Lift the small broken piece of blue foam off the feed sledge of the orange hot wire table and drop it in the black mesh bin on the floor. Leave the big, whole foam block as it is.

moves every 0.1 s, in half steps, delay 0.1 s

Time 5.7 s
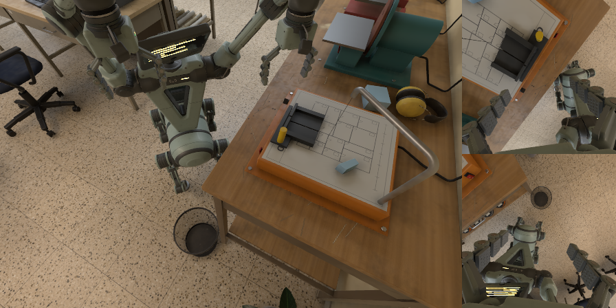C557 R441589356500600500404500472116e388568409 L539601383500600500404500472116e538580459

hold
R500496500 L500496500
R500484500e500484500 L500484500e500484500
R500470500e499466502 L500470500e502468501
R500458500e500458500 L500456500e500458500
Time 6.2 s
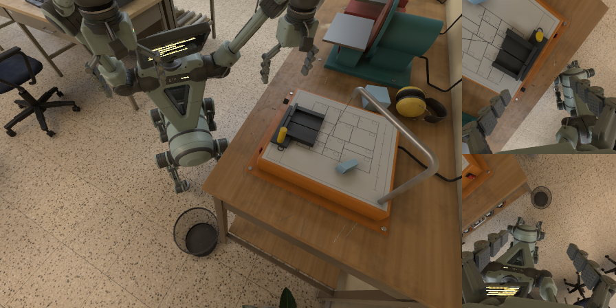C557 R441586356500600500404500472116e388567409 L539598383500600500404500472116e537578458

R500448500e511458502 L500448500e495456497
R500450500e511458504 L500452500e495456497
R500456500e509458508 L500456500e498458499
R500462500e500460500 L500460500e500460500
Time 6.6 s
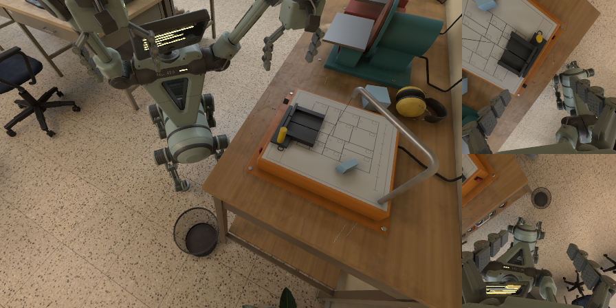C557 R441576356500600500404500472116e390558409 L539588383500600499404500472116e537569458

R502462501e500460500 L500462500e502462501
R500462500e498460499 L500462500e502462501
R500462500e495460497 L500462500e502460501
R500464500e491462492 L500464500e501460503
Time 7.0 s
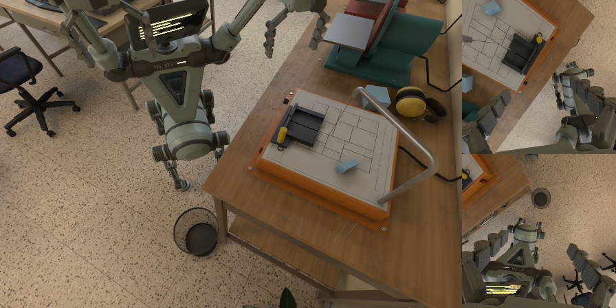C557 R441567356500600500404500472116e390549409 L539579383500600499404500472116e537560458

R498470499e489460496 L500472500e506462506
R500484500e490472501 L500484500e506476506
hold
hold
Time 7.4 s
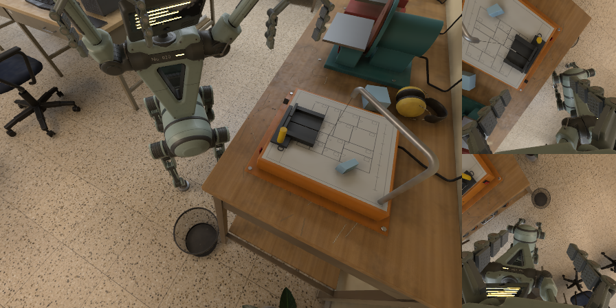C557 R441562356500600500404500472116e388541409 L539574383500600499404500472116e538552459

hold
hold
L501502498500498500460
L509512484498494499460
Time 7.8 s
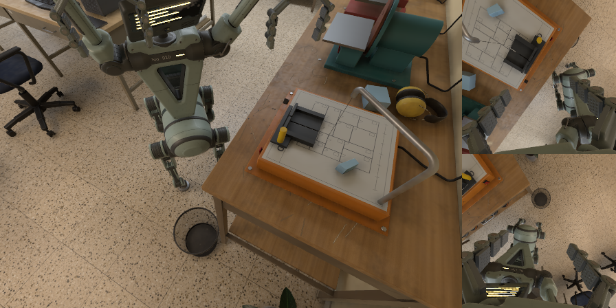C557 R441562356500600500404500472116e388541409 L539574383500600499404500472116e538552459

L517524466497486498460
L525536452493478496500
L530540444490470494460e509514477
L529538445490468494469e510514478
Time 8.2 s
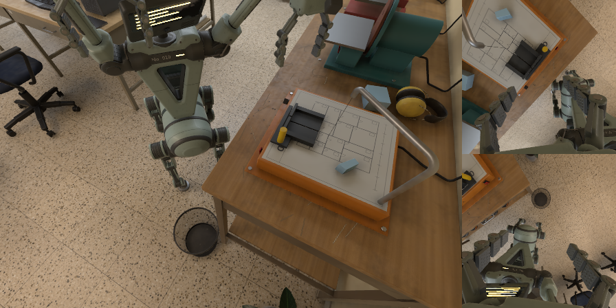C557 R441562356500600500404500472116e388541409 L543580375502600496409500459090e538553455

L526536451490468494500e508512482
L524534454488466493500e507510483
L524532458488466493500e507512483
L523530460490468494500e506510482
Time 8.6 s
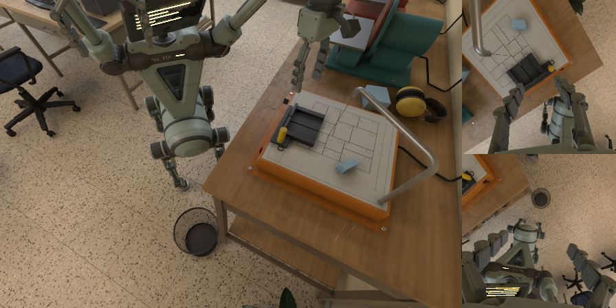C557 R441562356500600500404500472116e388541409 L549588364509599490423500437066e540556450

L523530460490468494500e506510482
L523528460488468493500e507512481
L524530463490468494500e507514481
L524530466490466494500e508516479
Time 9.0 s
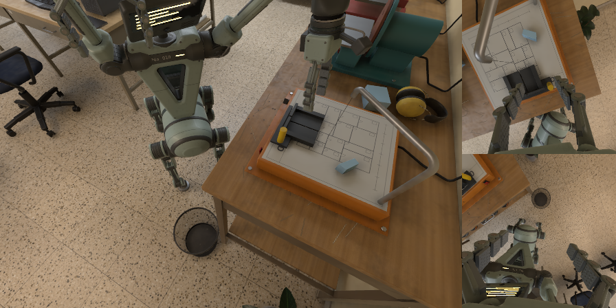C557 R441562356500600500404500472116e388541409 L555595355517597485441498419066e541559446

L523530465490466494500e508516479
L524532466490468494500e509518477
L526532467490468494500e507522476
L528534468490468494500e508524474
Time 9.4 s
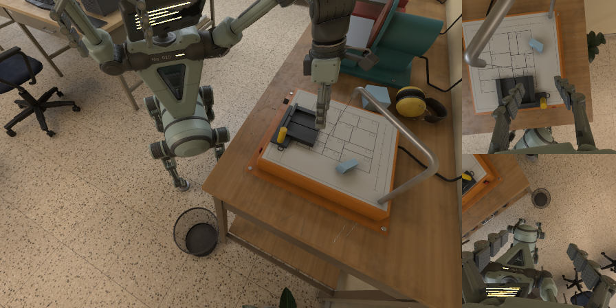C557 R441562356500600500404500472116e388541409 L560602347525595484464494407066e542562441

L529534466491468492500e507526472
L531536467489468491500e511530469
L533540466488468493500e512536468
L538544466490468494500e511540465
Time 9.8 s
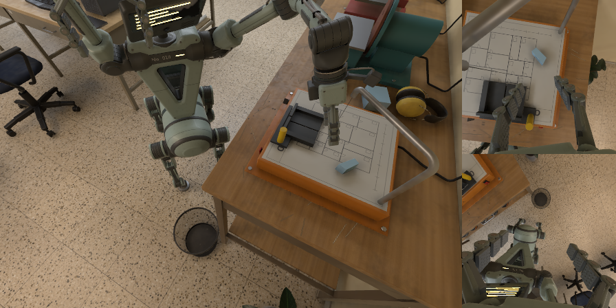C557 R441562356500600500404500472116e388541409 L567610340535592484488488402066e544568434

L541548468490468494500e510544462
L545550470490472494500e512546468
L545550475491476495500e510546471
L536542482495486497500e508534479
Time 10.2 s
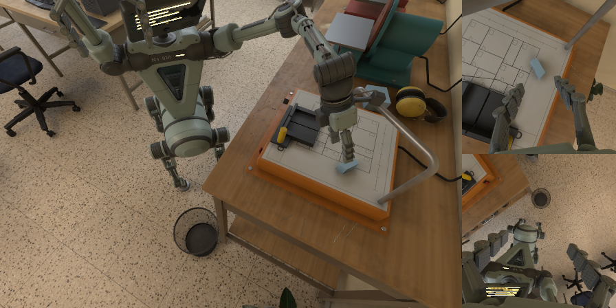C557 R441562356500600500404500472116e388541409 L577621333542590486510481402066e546578426

L528530488
L515514495
hold
hold
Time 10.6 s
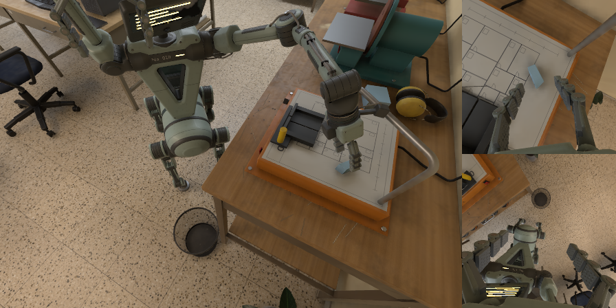C557 R441562356500600500404500472116e388541409 L582626330543589487514479403066e547584422

hold
L507516500502498501484
L514532499502494504500
L515540497
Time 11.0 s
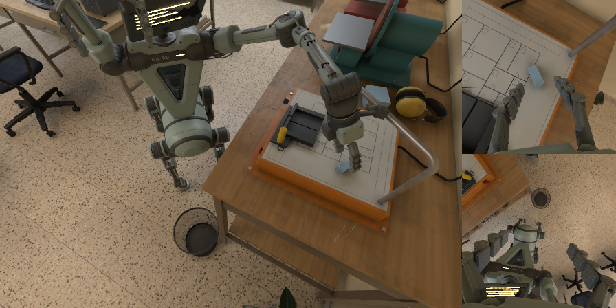C557 R441562356500600500404500472116e388541409 L583629330543590488515480403066e547584422

L513538498502498501500
L510528499
L508520498
L504512500
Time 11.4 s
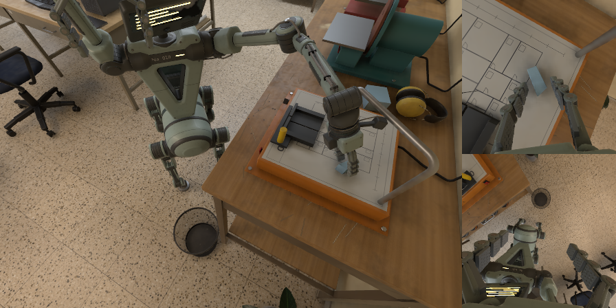C557 R441562356500600500404500472116e388541409 L585636330542590490517481403050e548588420

hold
L500498500
hold
L500500500500500500462
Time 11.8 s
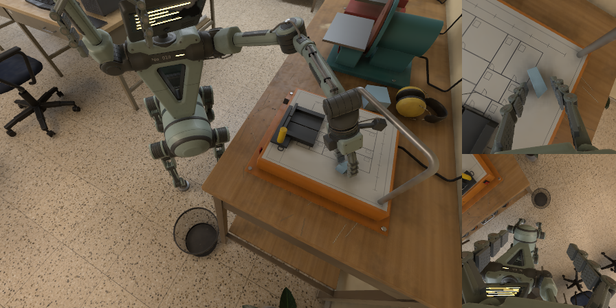C557 R441562356500600500404500472116e388541409 L586637330542590490517481403050e548588420

hold
hold
hold
hold
hold
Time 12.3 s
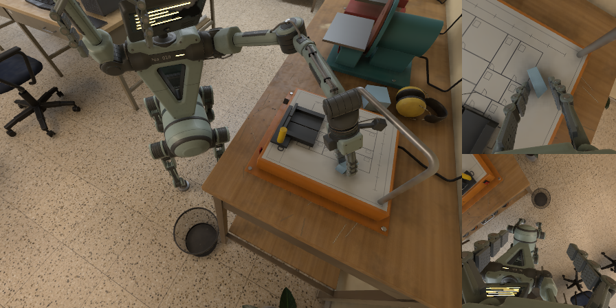C557 R441562356500600500404500472116e388541409 L586637330542590490517481403036e548588420

hold
hold
hold
hold
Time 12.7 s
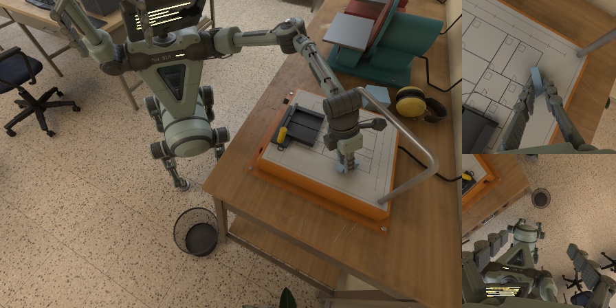C557 R441562356500600500404500472116e388541409 L586637330542590490517481403016e548588420

hold
hold
R504504498501496498460 L496482500500500500495
R510510494502492497460e494508483 L487464502500504500500
R519522488508492491460e489516463 L468450507502512501500
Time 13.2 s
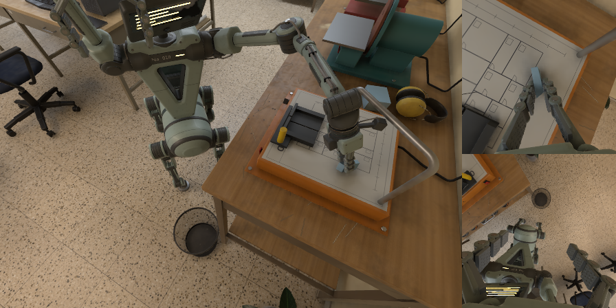C557 R441562356501600500404501471116e388541408 L586636330542590490517481403015e548588420

R529530482513494485460e487524451 L451446513503520502500
R535536479517496482460e487532439 L434448518503528502500
R540538479519500479465e483538433 L423454520503532502500e513478538
R540538479520502477500e482544434 L421462521503534502500
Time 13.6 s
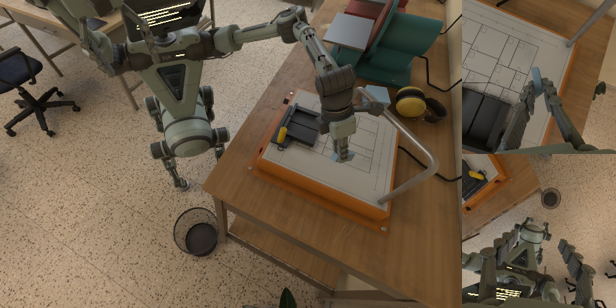C557 R448568352510599509407513467079e385546398 L575624333539591485503482402015e549582426

R537538480520502477500e484546435 L418468522505534503500
R537536480519502479500e486548441 L418472522506534506500
R539536481519502479500e490548446 L418476522505534507500
R538536483522504478500e490550450 L419480520503536506500
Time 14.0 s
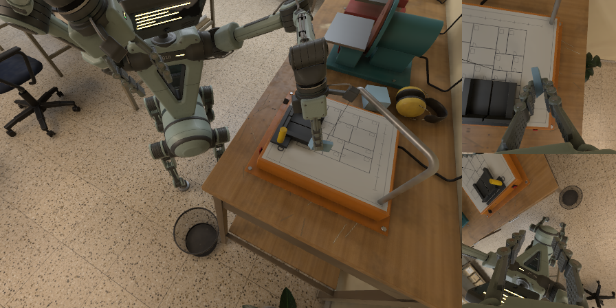C557 R456577348527593524410533472058e382556384 L557616338533592477477485404015e551578433

R538536483522504478500e490552453 L421482521502536508500
R538534483519504479500e492554454 L421482521503534511500
R540534484519504479500e493556457 L423482520505532512500
R540534484522504478500e495558460 L426484520504532514500
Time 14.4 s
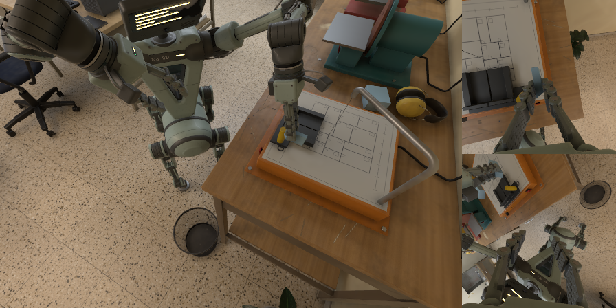C557 R465584344542583537416551481058e381568373 L539612342521594471453484413015e553576438

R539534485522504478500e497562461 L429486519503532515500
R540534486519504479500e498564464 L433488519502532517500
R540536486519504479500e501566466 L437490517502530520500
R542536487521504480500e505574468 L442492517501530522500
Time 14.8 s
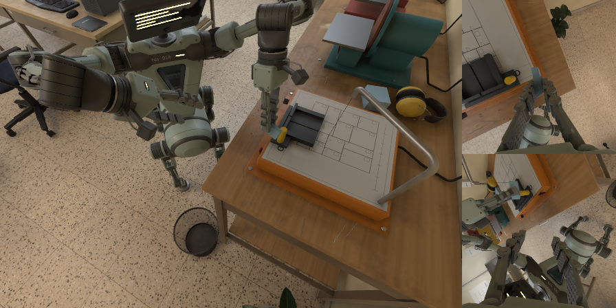C557 R474592340556568548426566493058e381581364 L523608347504595470435480427015e554577439

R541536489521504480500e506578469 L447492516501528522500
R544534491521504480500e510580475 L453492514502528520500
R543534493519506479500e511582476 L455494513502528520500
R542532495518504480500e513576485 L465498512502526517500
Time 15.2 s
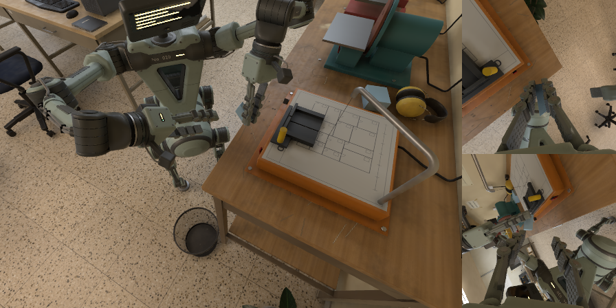C557 R483600338566550556437577506058e383598357 L511606351483595473424469443010e555579439

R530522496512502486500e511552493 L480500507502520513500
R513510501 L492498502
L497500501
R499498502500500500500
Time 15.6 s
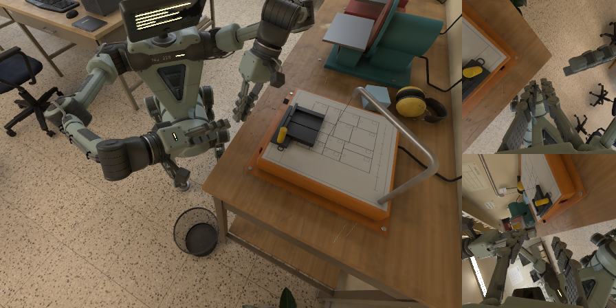C557 R490605337572537558445582515058e385610355 L506606352470593477420463453010e556582438

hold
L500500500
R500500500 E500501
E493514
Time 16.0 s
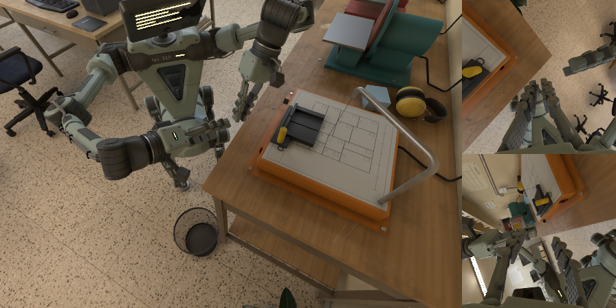C557 R490605337572537558445582515058e385610355 L506606352470593477420463453010e556582438

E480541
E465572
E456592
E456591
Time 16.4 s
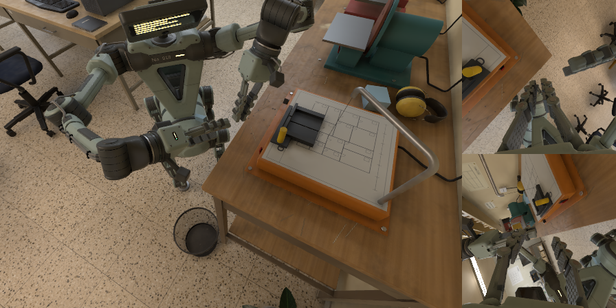C557 R490605337572537558445582515058e385609355 L506606352470593477420463453011e556582438

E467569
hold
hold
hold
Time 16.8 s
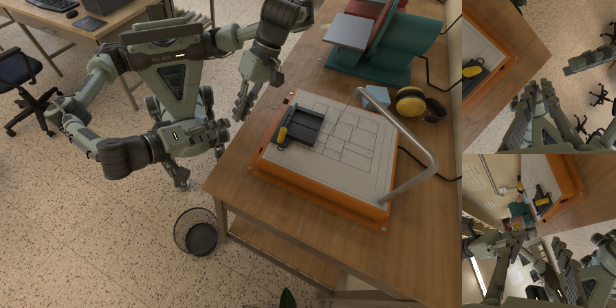C557 R490605337572537558445582515058e385609355 L506606352470593477420463453011e556582438

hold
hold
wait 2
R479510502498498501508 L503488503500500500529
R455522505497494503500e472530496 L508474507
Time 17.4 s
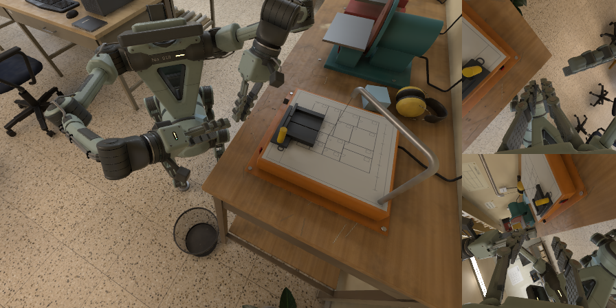C557 R489605338572538559445582515058e385609355 L506606352470593477420463453011e556582438

R438540519493488508500e468546495 L510464507
R439558538487480515500 L512460508500500500540
R455566560486476519500 L514456510500500500540
R475568578486474521500 L515456513500500500540
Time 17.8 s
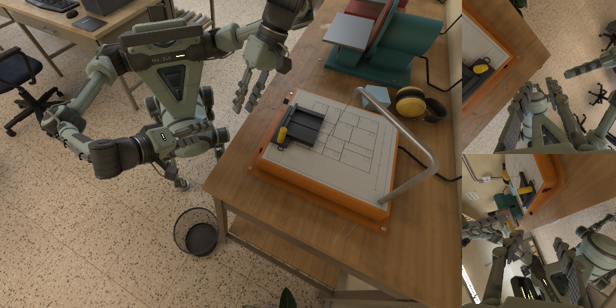C557 R477615344562547563437578503066e378617354 L508597354470593477420463453038e555580439

R488570584485474523500 L515456513500500500540
R492570585485474523500 L514460510500500500540
R494570586485472523500e515498498 L510464507500500500540
R494568584487472523500e519496499 L508472507500500500529
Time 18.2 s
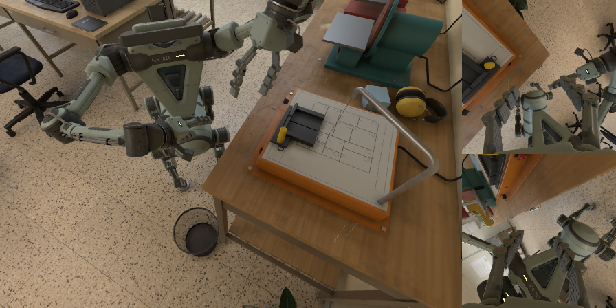C557 R474631362540563566427566481066e375619355 L511588357470593477420463453094e553576440

R494566584487474521500e523498499 L505486504
R494566584486474521500 L502496501
R492566583484474520500
R492568583484474520500
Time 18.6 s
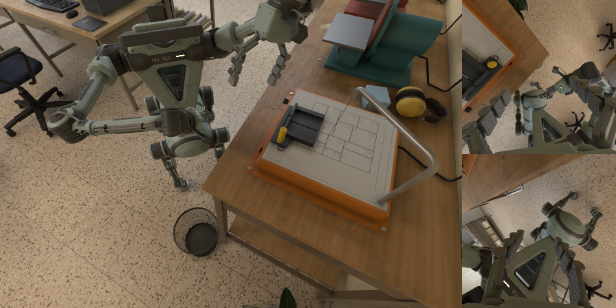C557 R472646381515575564424550459066e380619354 L512585357470593477420463453116e552574440

R495566582484476520500
R495566582484476520500e553492503
R495564582482474518500e563492506
R495564582481474515500
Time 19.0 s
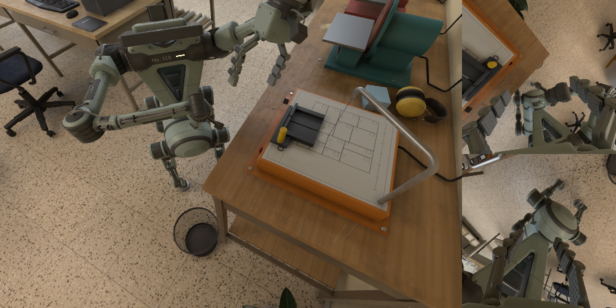C557 R471661400490584554427531439066e391619355 L512585357470593477420463453116e552574440

R492566583480474513500
R492564583478474510500
R492562583479476508500
R491562581481478507500
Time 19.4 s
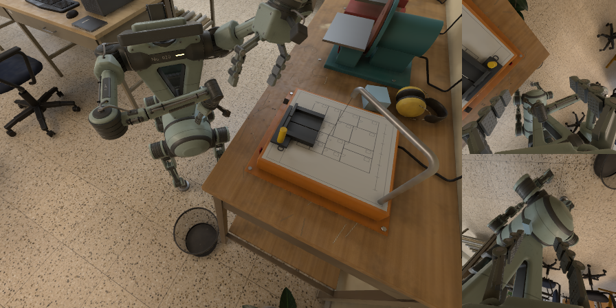C557 R469676419473589536440513421066e408619358 L512585357470593477420463453116e552574440

R491554574484482506500e573502530
R491546566489486503500e562500529 Le501506496
R491536552493492502500
R494524536498496501500
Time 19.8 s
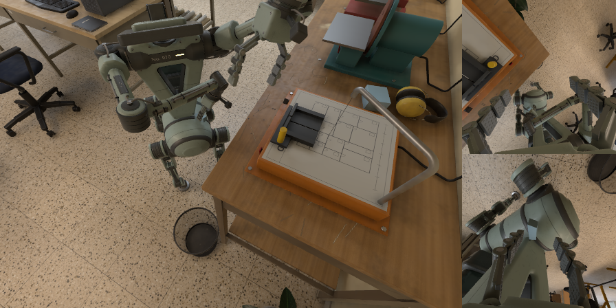C557 R467688435465591521450501413066e425620365 L512585358470593477420463453116e552574440

R496512520
hold
hold
hold
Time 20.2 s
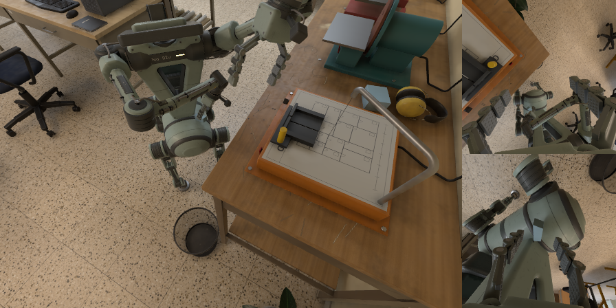C557 R466690438464591520451500413066e429621367 L512585357470593477420463453116e552575439

R491516508499494496484
R485532516496488493500
R482542518495488494500
R483542514497492495500
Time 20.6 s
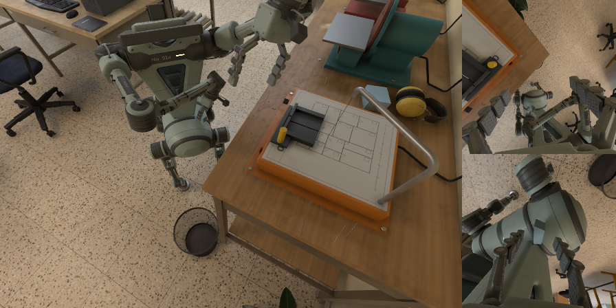C557 R464695441466593516456500410061e429622367 L512585357470593477420463453116e552575439

R486536511
R490526505500498500500
R495514503
hold
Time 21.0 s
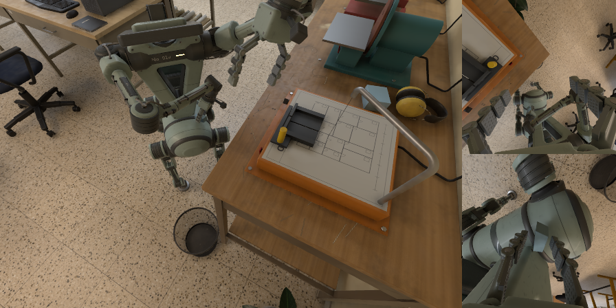C557 R461702443467593515459500409050e430626368 L512585357470593477420463453116e552575439

hold
hold
R501500498500500500462
hold
R500500500
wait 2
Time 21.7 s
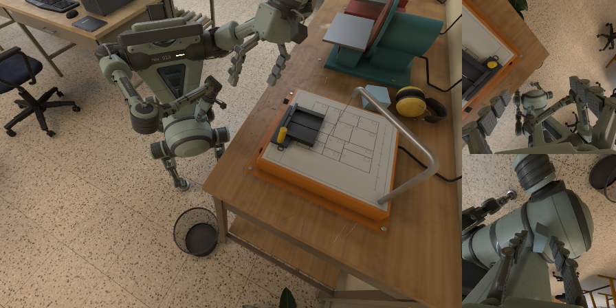C557 R461702442467593515459500409050e430626368 L512585357470593477420463453116e552575439

hold
hold
hold
hold
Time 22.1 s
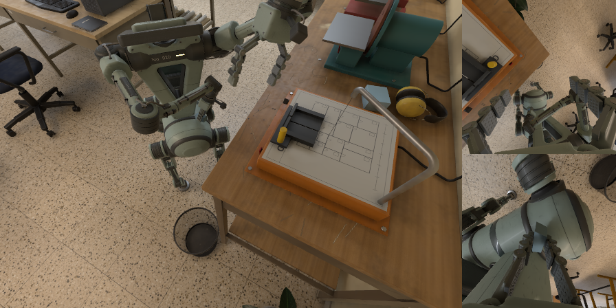C557 R461702442467593515459500409021e430626368 L512585357470593477420463453116e552575439

hold
R500492494
R500476485
R502460471500500500495
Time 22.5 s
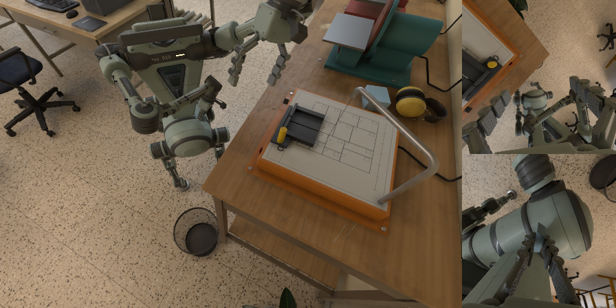C557 R461702442467593515459500409015e430626368 L512585357470593477420463453116e552575439

R502448452499502502500
R500452429496504505500
R500468408494504505500
R502482409493506502500
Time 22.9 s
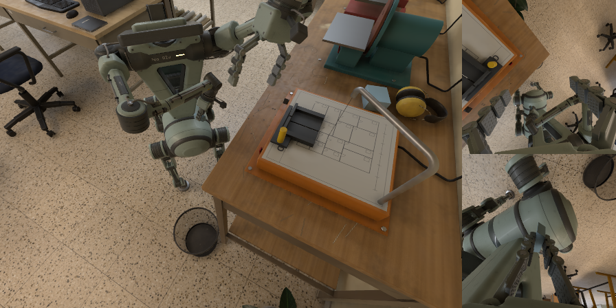C557 R462692431466593514458498409015e423620364 L512585357470593477420462453116e553575439

R499492425492506500500 L500500500
R500498450
R500500479496500501500
hold
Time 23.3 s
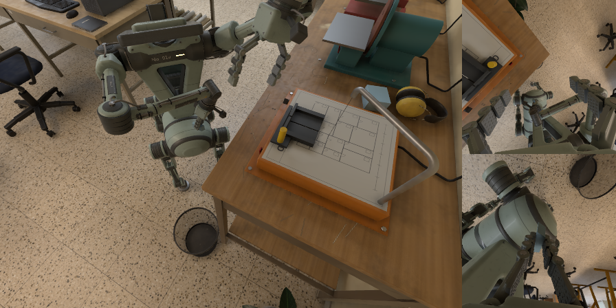C557 R462689415466593512454495411014e414616360 L512585357470593477420463453116e553575439

hold
R501500475497502497500
R501502448493506494500e469484491
R499508425491510489500
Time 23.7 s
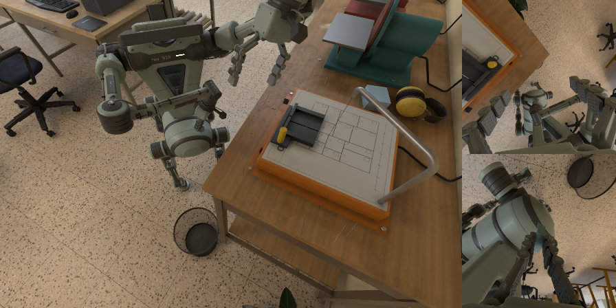C557 R462689412467594509454493412014e413616360 L512585358470593477420462453116e552575439

R500516408486512485500
R499532406486514483500
R497548412486516485500
R492560421487516488500
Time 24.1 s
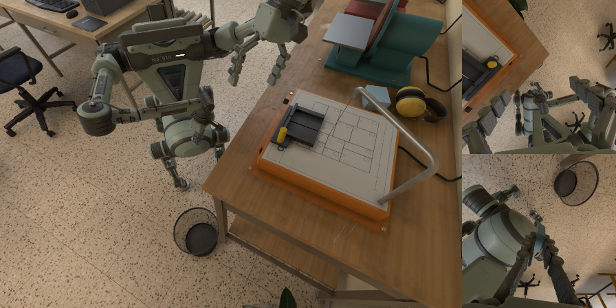C557 R462693393477597504445490417014e400614356 L512585358470593477420462453116e552575439

R492570429489516488500
R490576436490516491500e470530495
R488580440492516493500e478532498 Le500500500
R490582443492514493500e482538499
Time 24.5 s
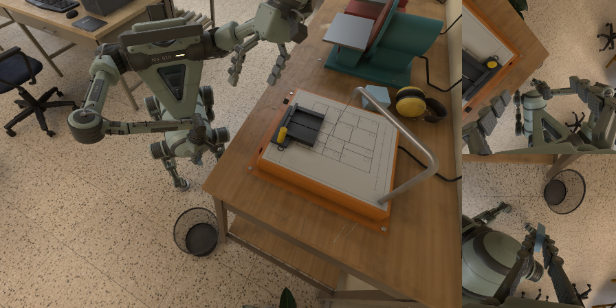C557 R460708377485599498434489426014e391621355 L512585357470593477420463453116e552575439

R489584447492514493500
R488584449492516493500
R490584449492516491500
R489586451492514491500e492544506
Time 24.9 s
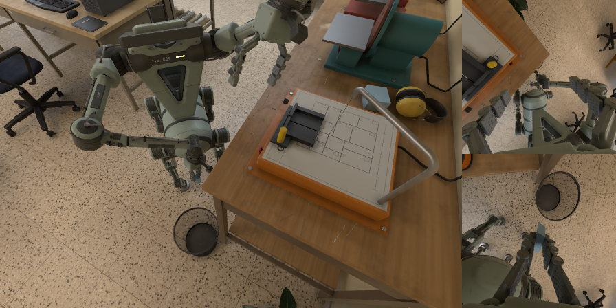C557 R457727364489599494425488435014e388631355 L512585357470593477420463453116e552575439

R489588451492512493500
R491588452492512491500
R489588453492512491500
R489586451490512491500e498550514
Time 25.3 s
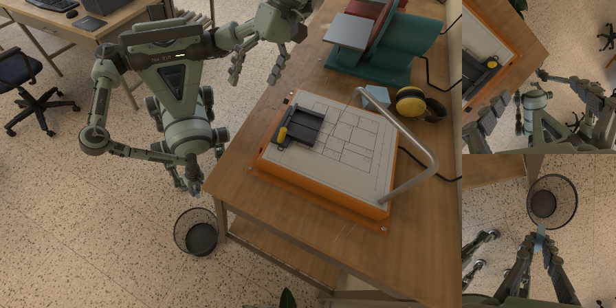C557 R455747353494599490418489443014e386642356 L512585358470593477420463453116e552575439

R493588452491512489500e504550516
R495588453489510488500e505552518
R493588452487510486500e502556521
R495586453486510485500e503558526
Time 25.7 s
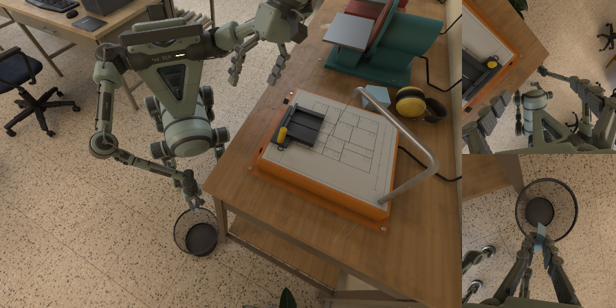C557 R452767342499599483413491451014e387653360 L512585358470593477420463453116e552575439

R495584453484508485500e508560529
R498576456486506485500e512556531
R501566463487506486500e514550531
R500552471489504486500e511542526
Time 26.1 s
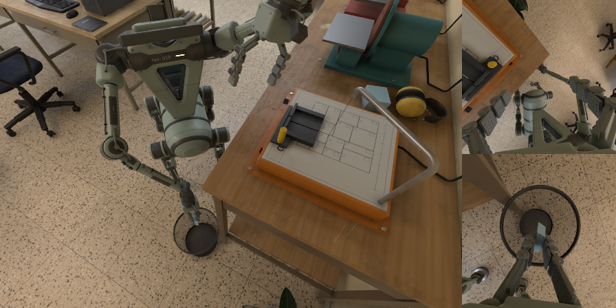C557 R451785332508596473410496458014e389666366 L512585357470593477420463453116e552575439

R502536480491502489500e508530521
R503518490
R503504497
hold
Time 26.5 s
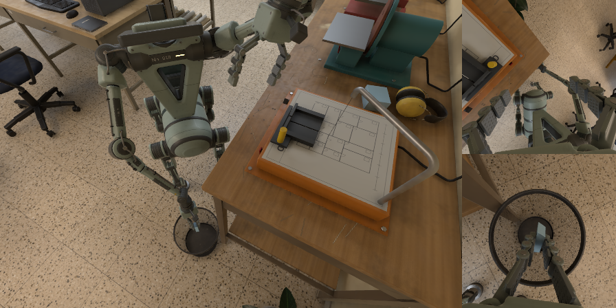C557 R451794327515593467409500459014e391673371 L512585357470593477420463453116e552575439

hold
R500500500
hold
R500500500498500499529
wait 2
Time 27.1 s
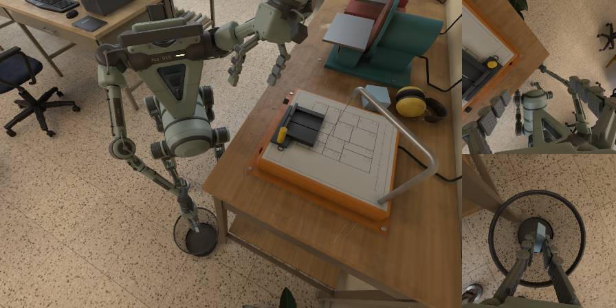C557 R451794327515593466409500460014e391673371 L512585357470593477420463453116e552575439

R500500500
hold
hold
hold
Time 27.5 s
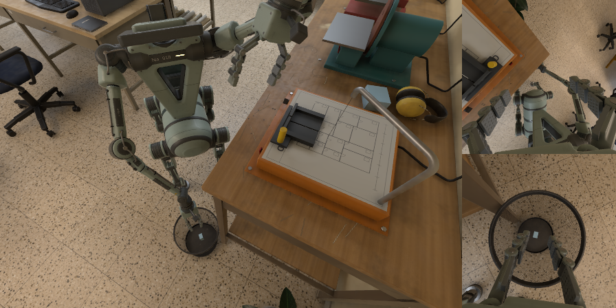C557 R451794327515593466409500460044e391673371 L512585357470593477420463453116e552575439

hold
R495492503500500500540
R487476509500500500540
R475456514500500500540
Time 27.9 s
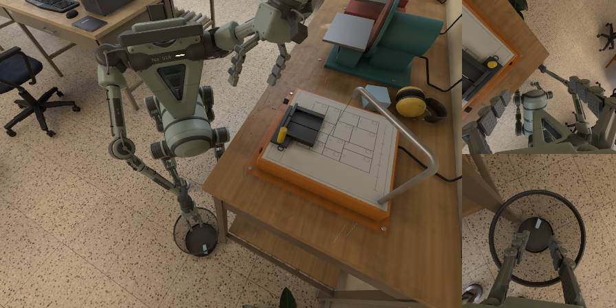C557 R451793327515593466409500459043e390673371 L512585357470593477420463453116e552575439

R465438521502500501540
R457430525502500501540e427446472
R457428527500500500540e427444479
R462436524500500500534e437454486
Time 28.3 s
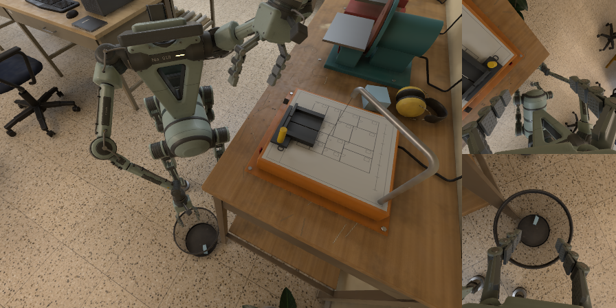C557 R443781331515593466409500460082e375663365 L512585357470593477420462453116e552575439

R472450517
R482470511
hold
hold
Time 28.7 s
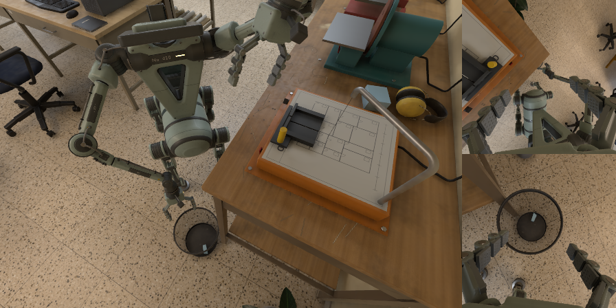C557 R437769336515593466409500460116e364656363 L512585358470593477420462453116e552575439

hold
R500500500
hold
hold
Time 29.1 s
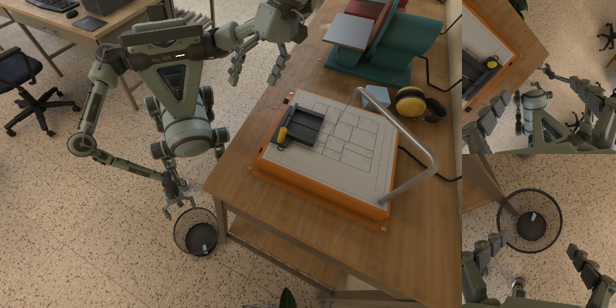C557 R437769336515593466409500460116e364656363 L512585357470593477420463453116e552575439

hold
hold
hold
hold
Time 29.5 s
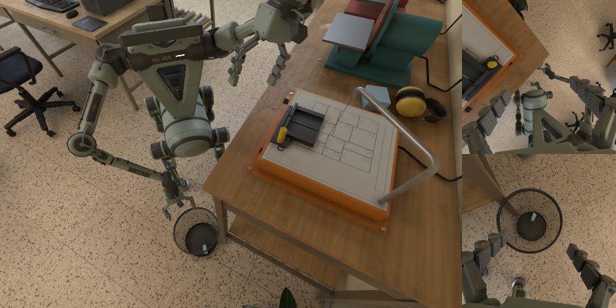C557 R437769336515593466409500460116e364656363 L512585358470593477420463453116e552575439

hold
hold
hold
hold
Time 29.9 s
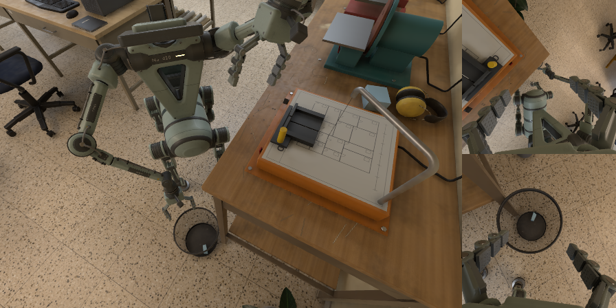C557 R437769336515593466409500460116e364656363 L512585358470593477420463453116e552575439

done
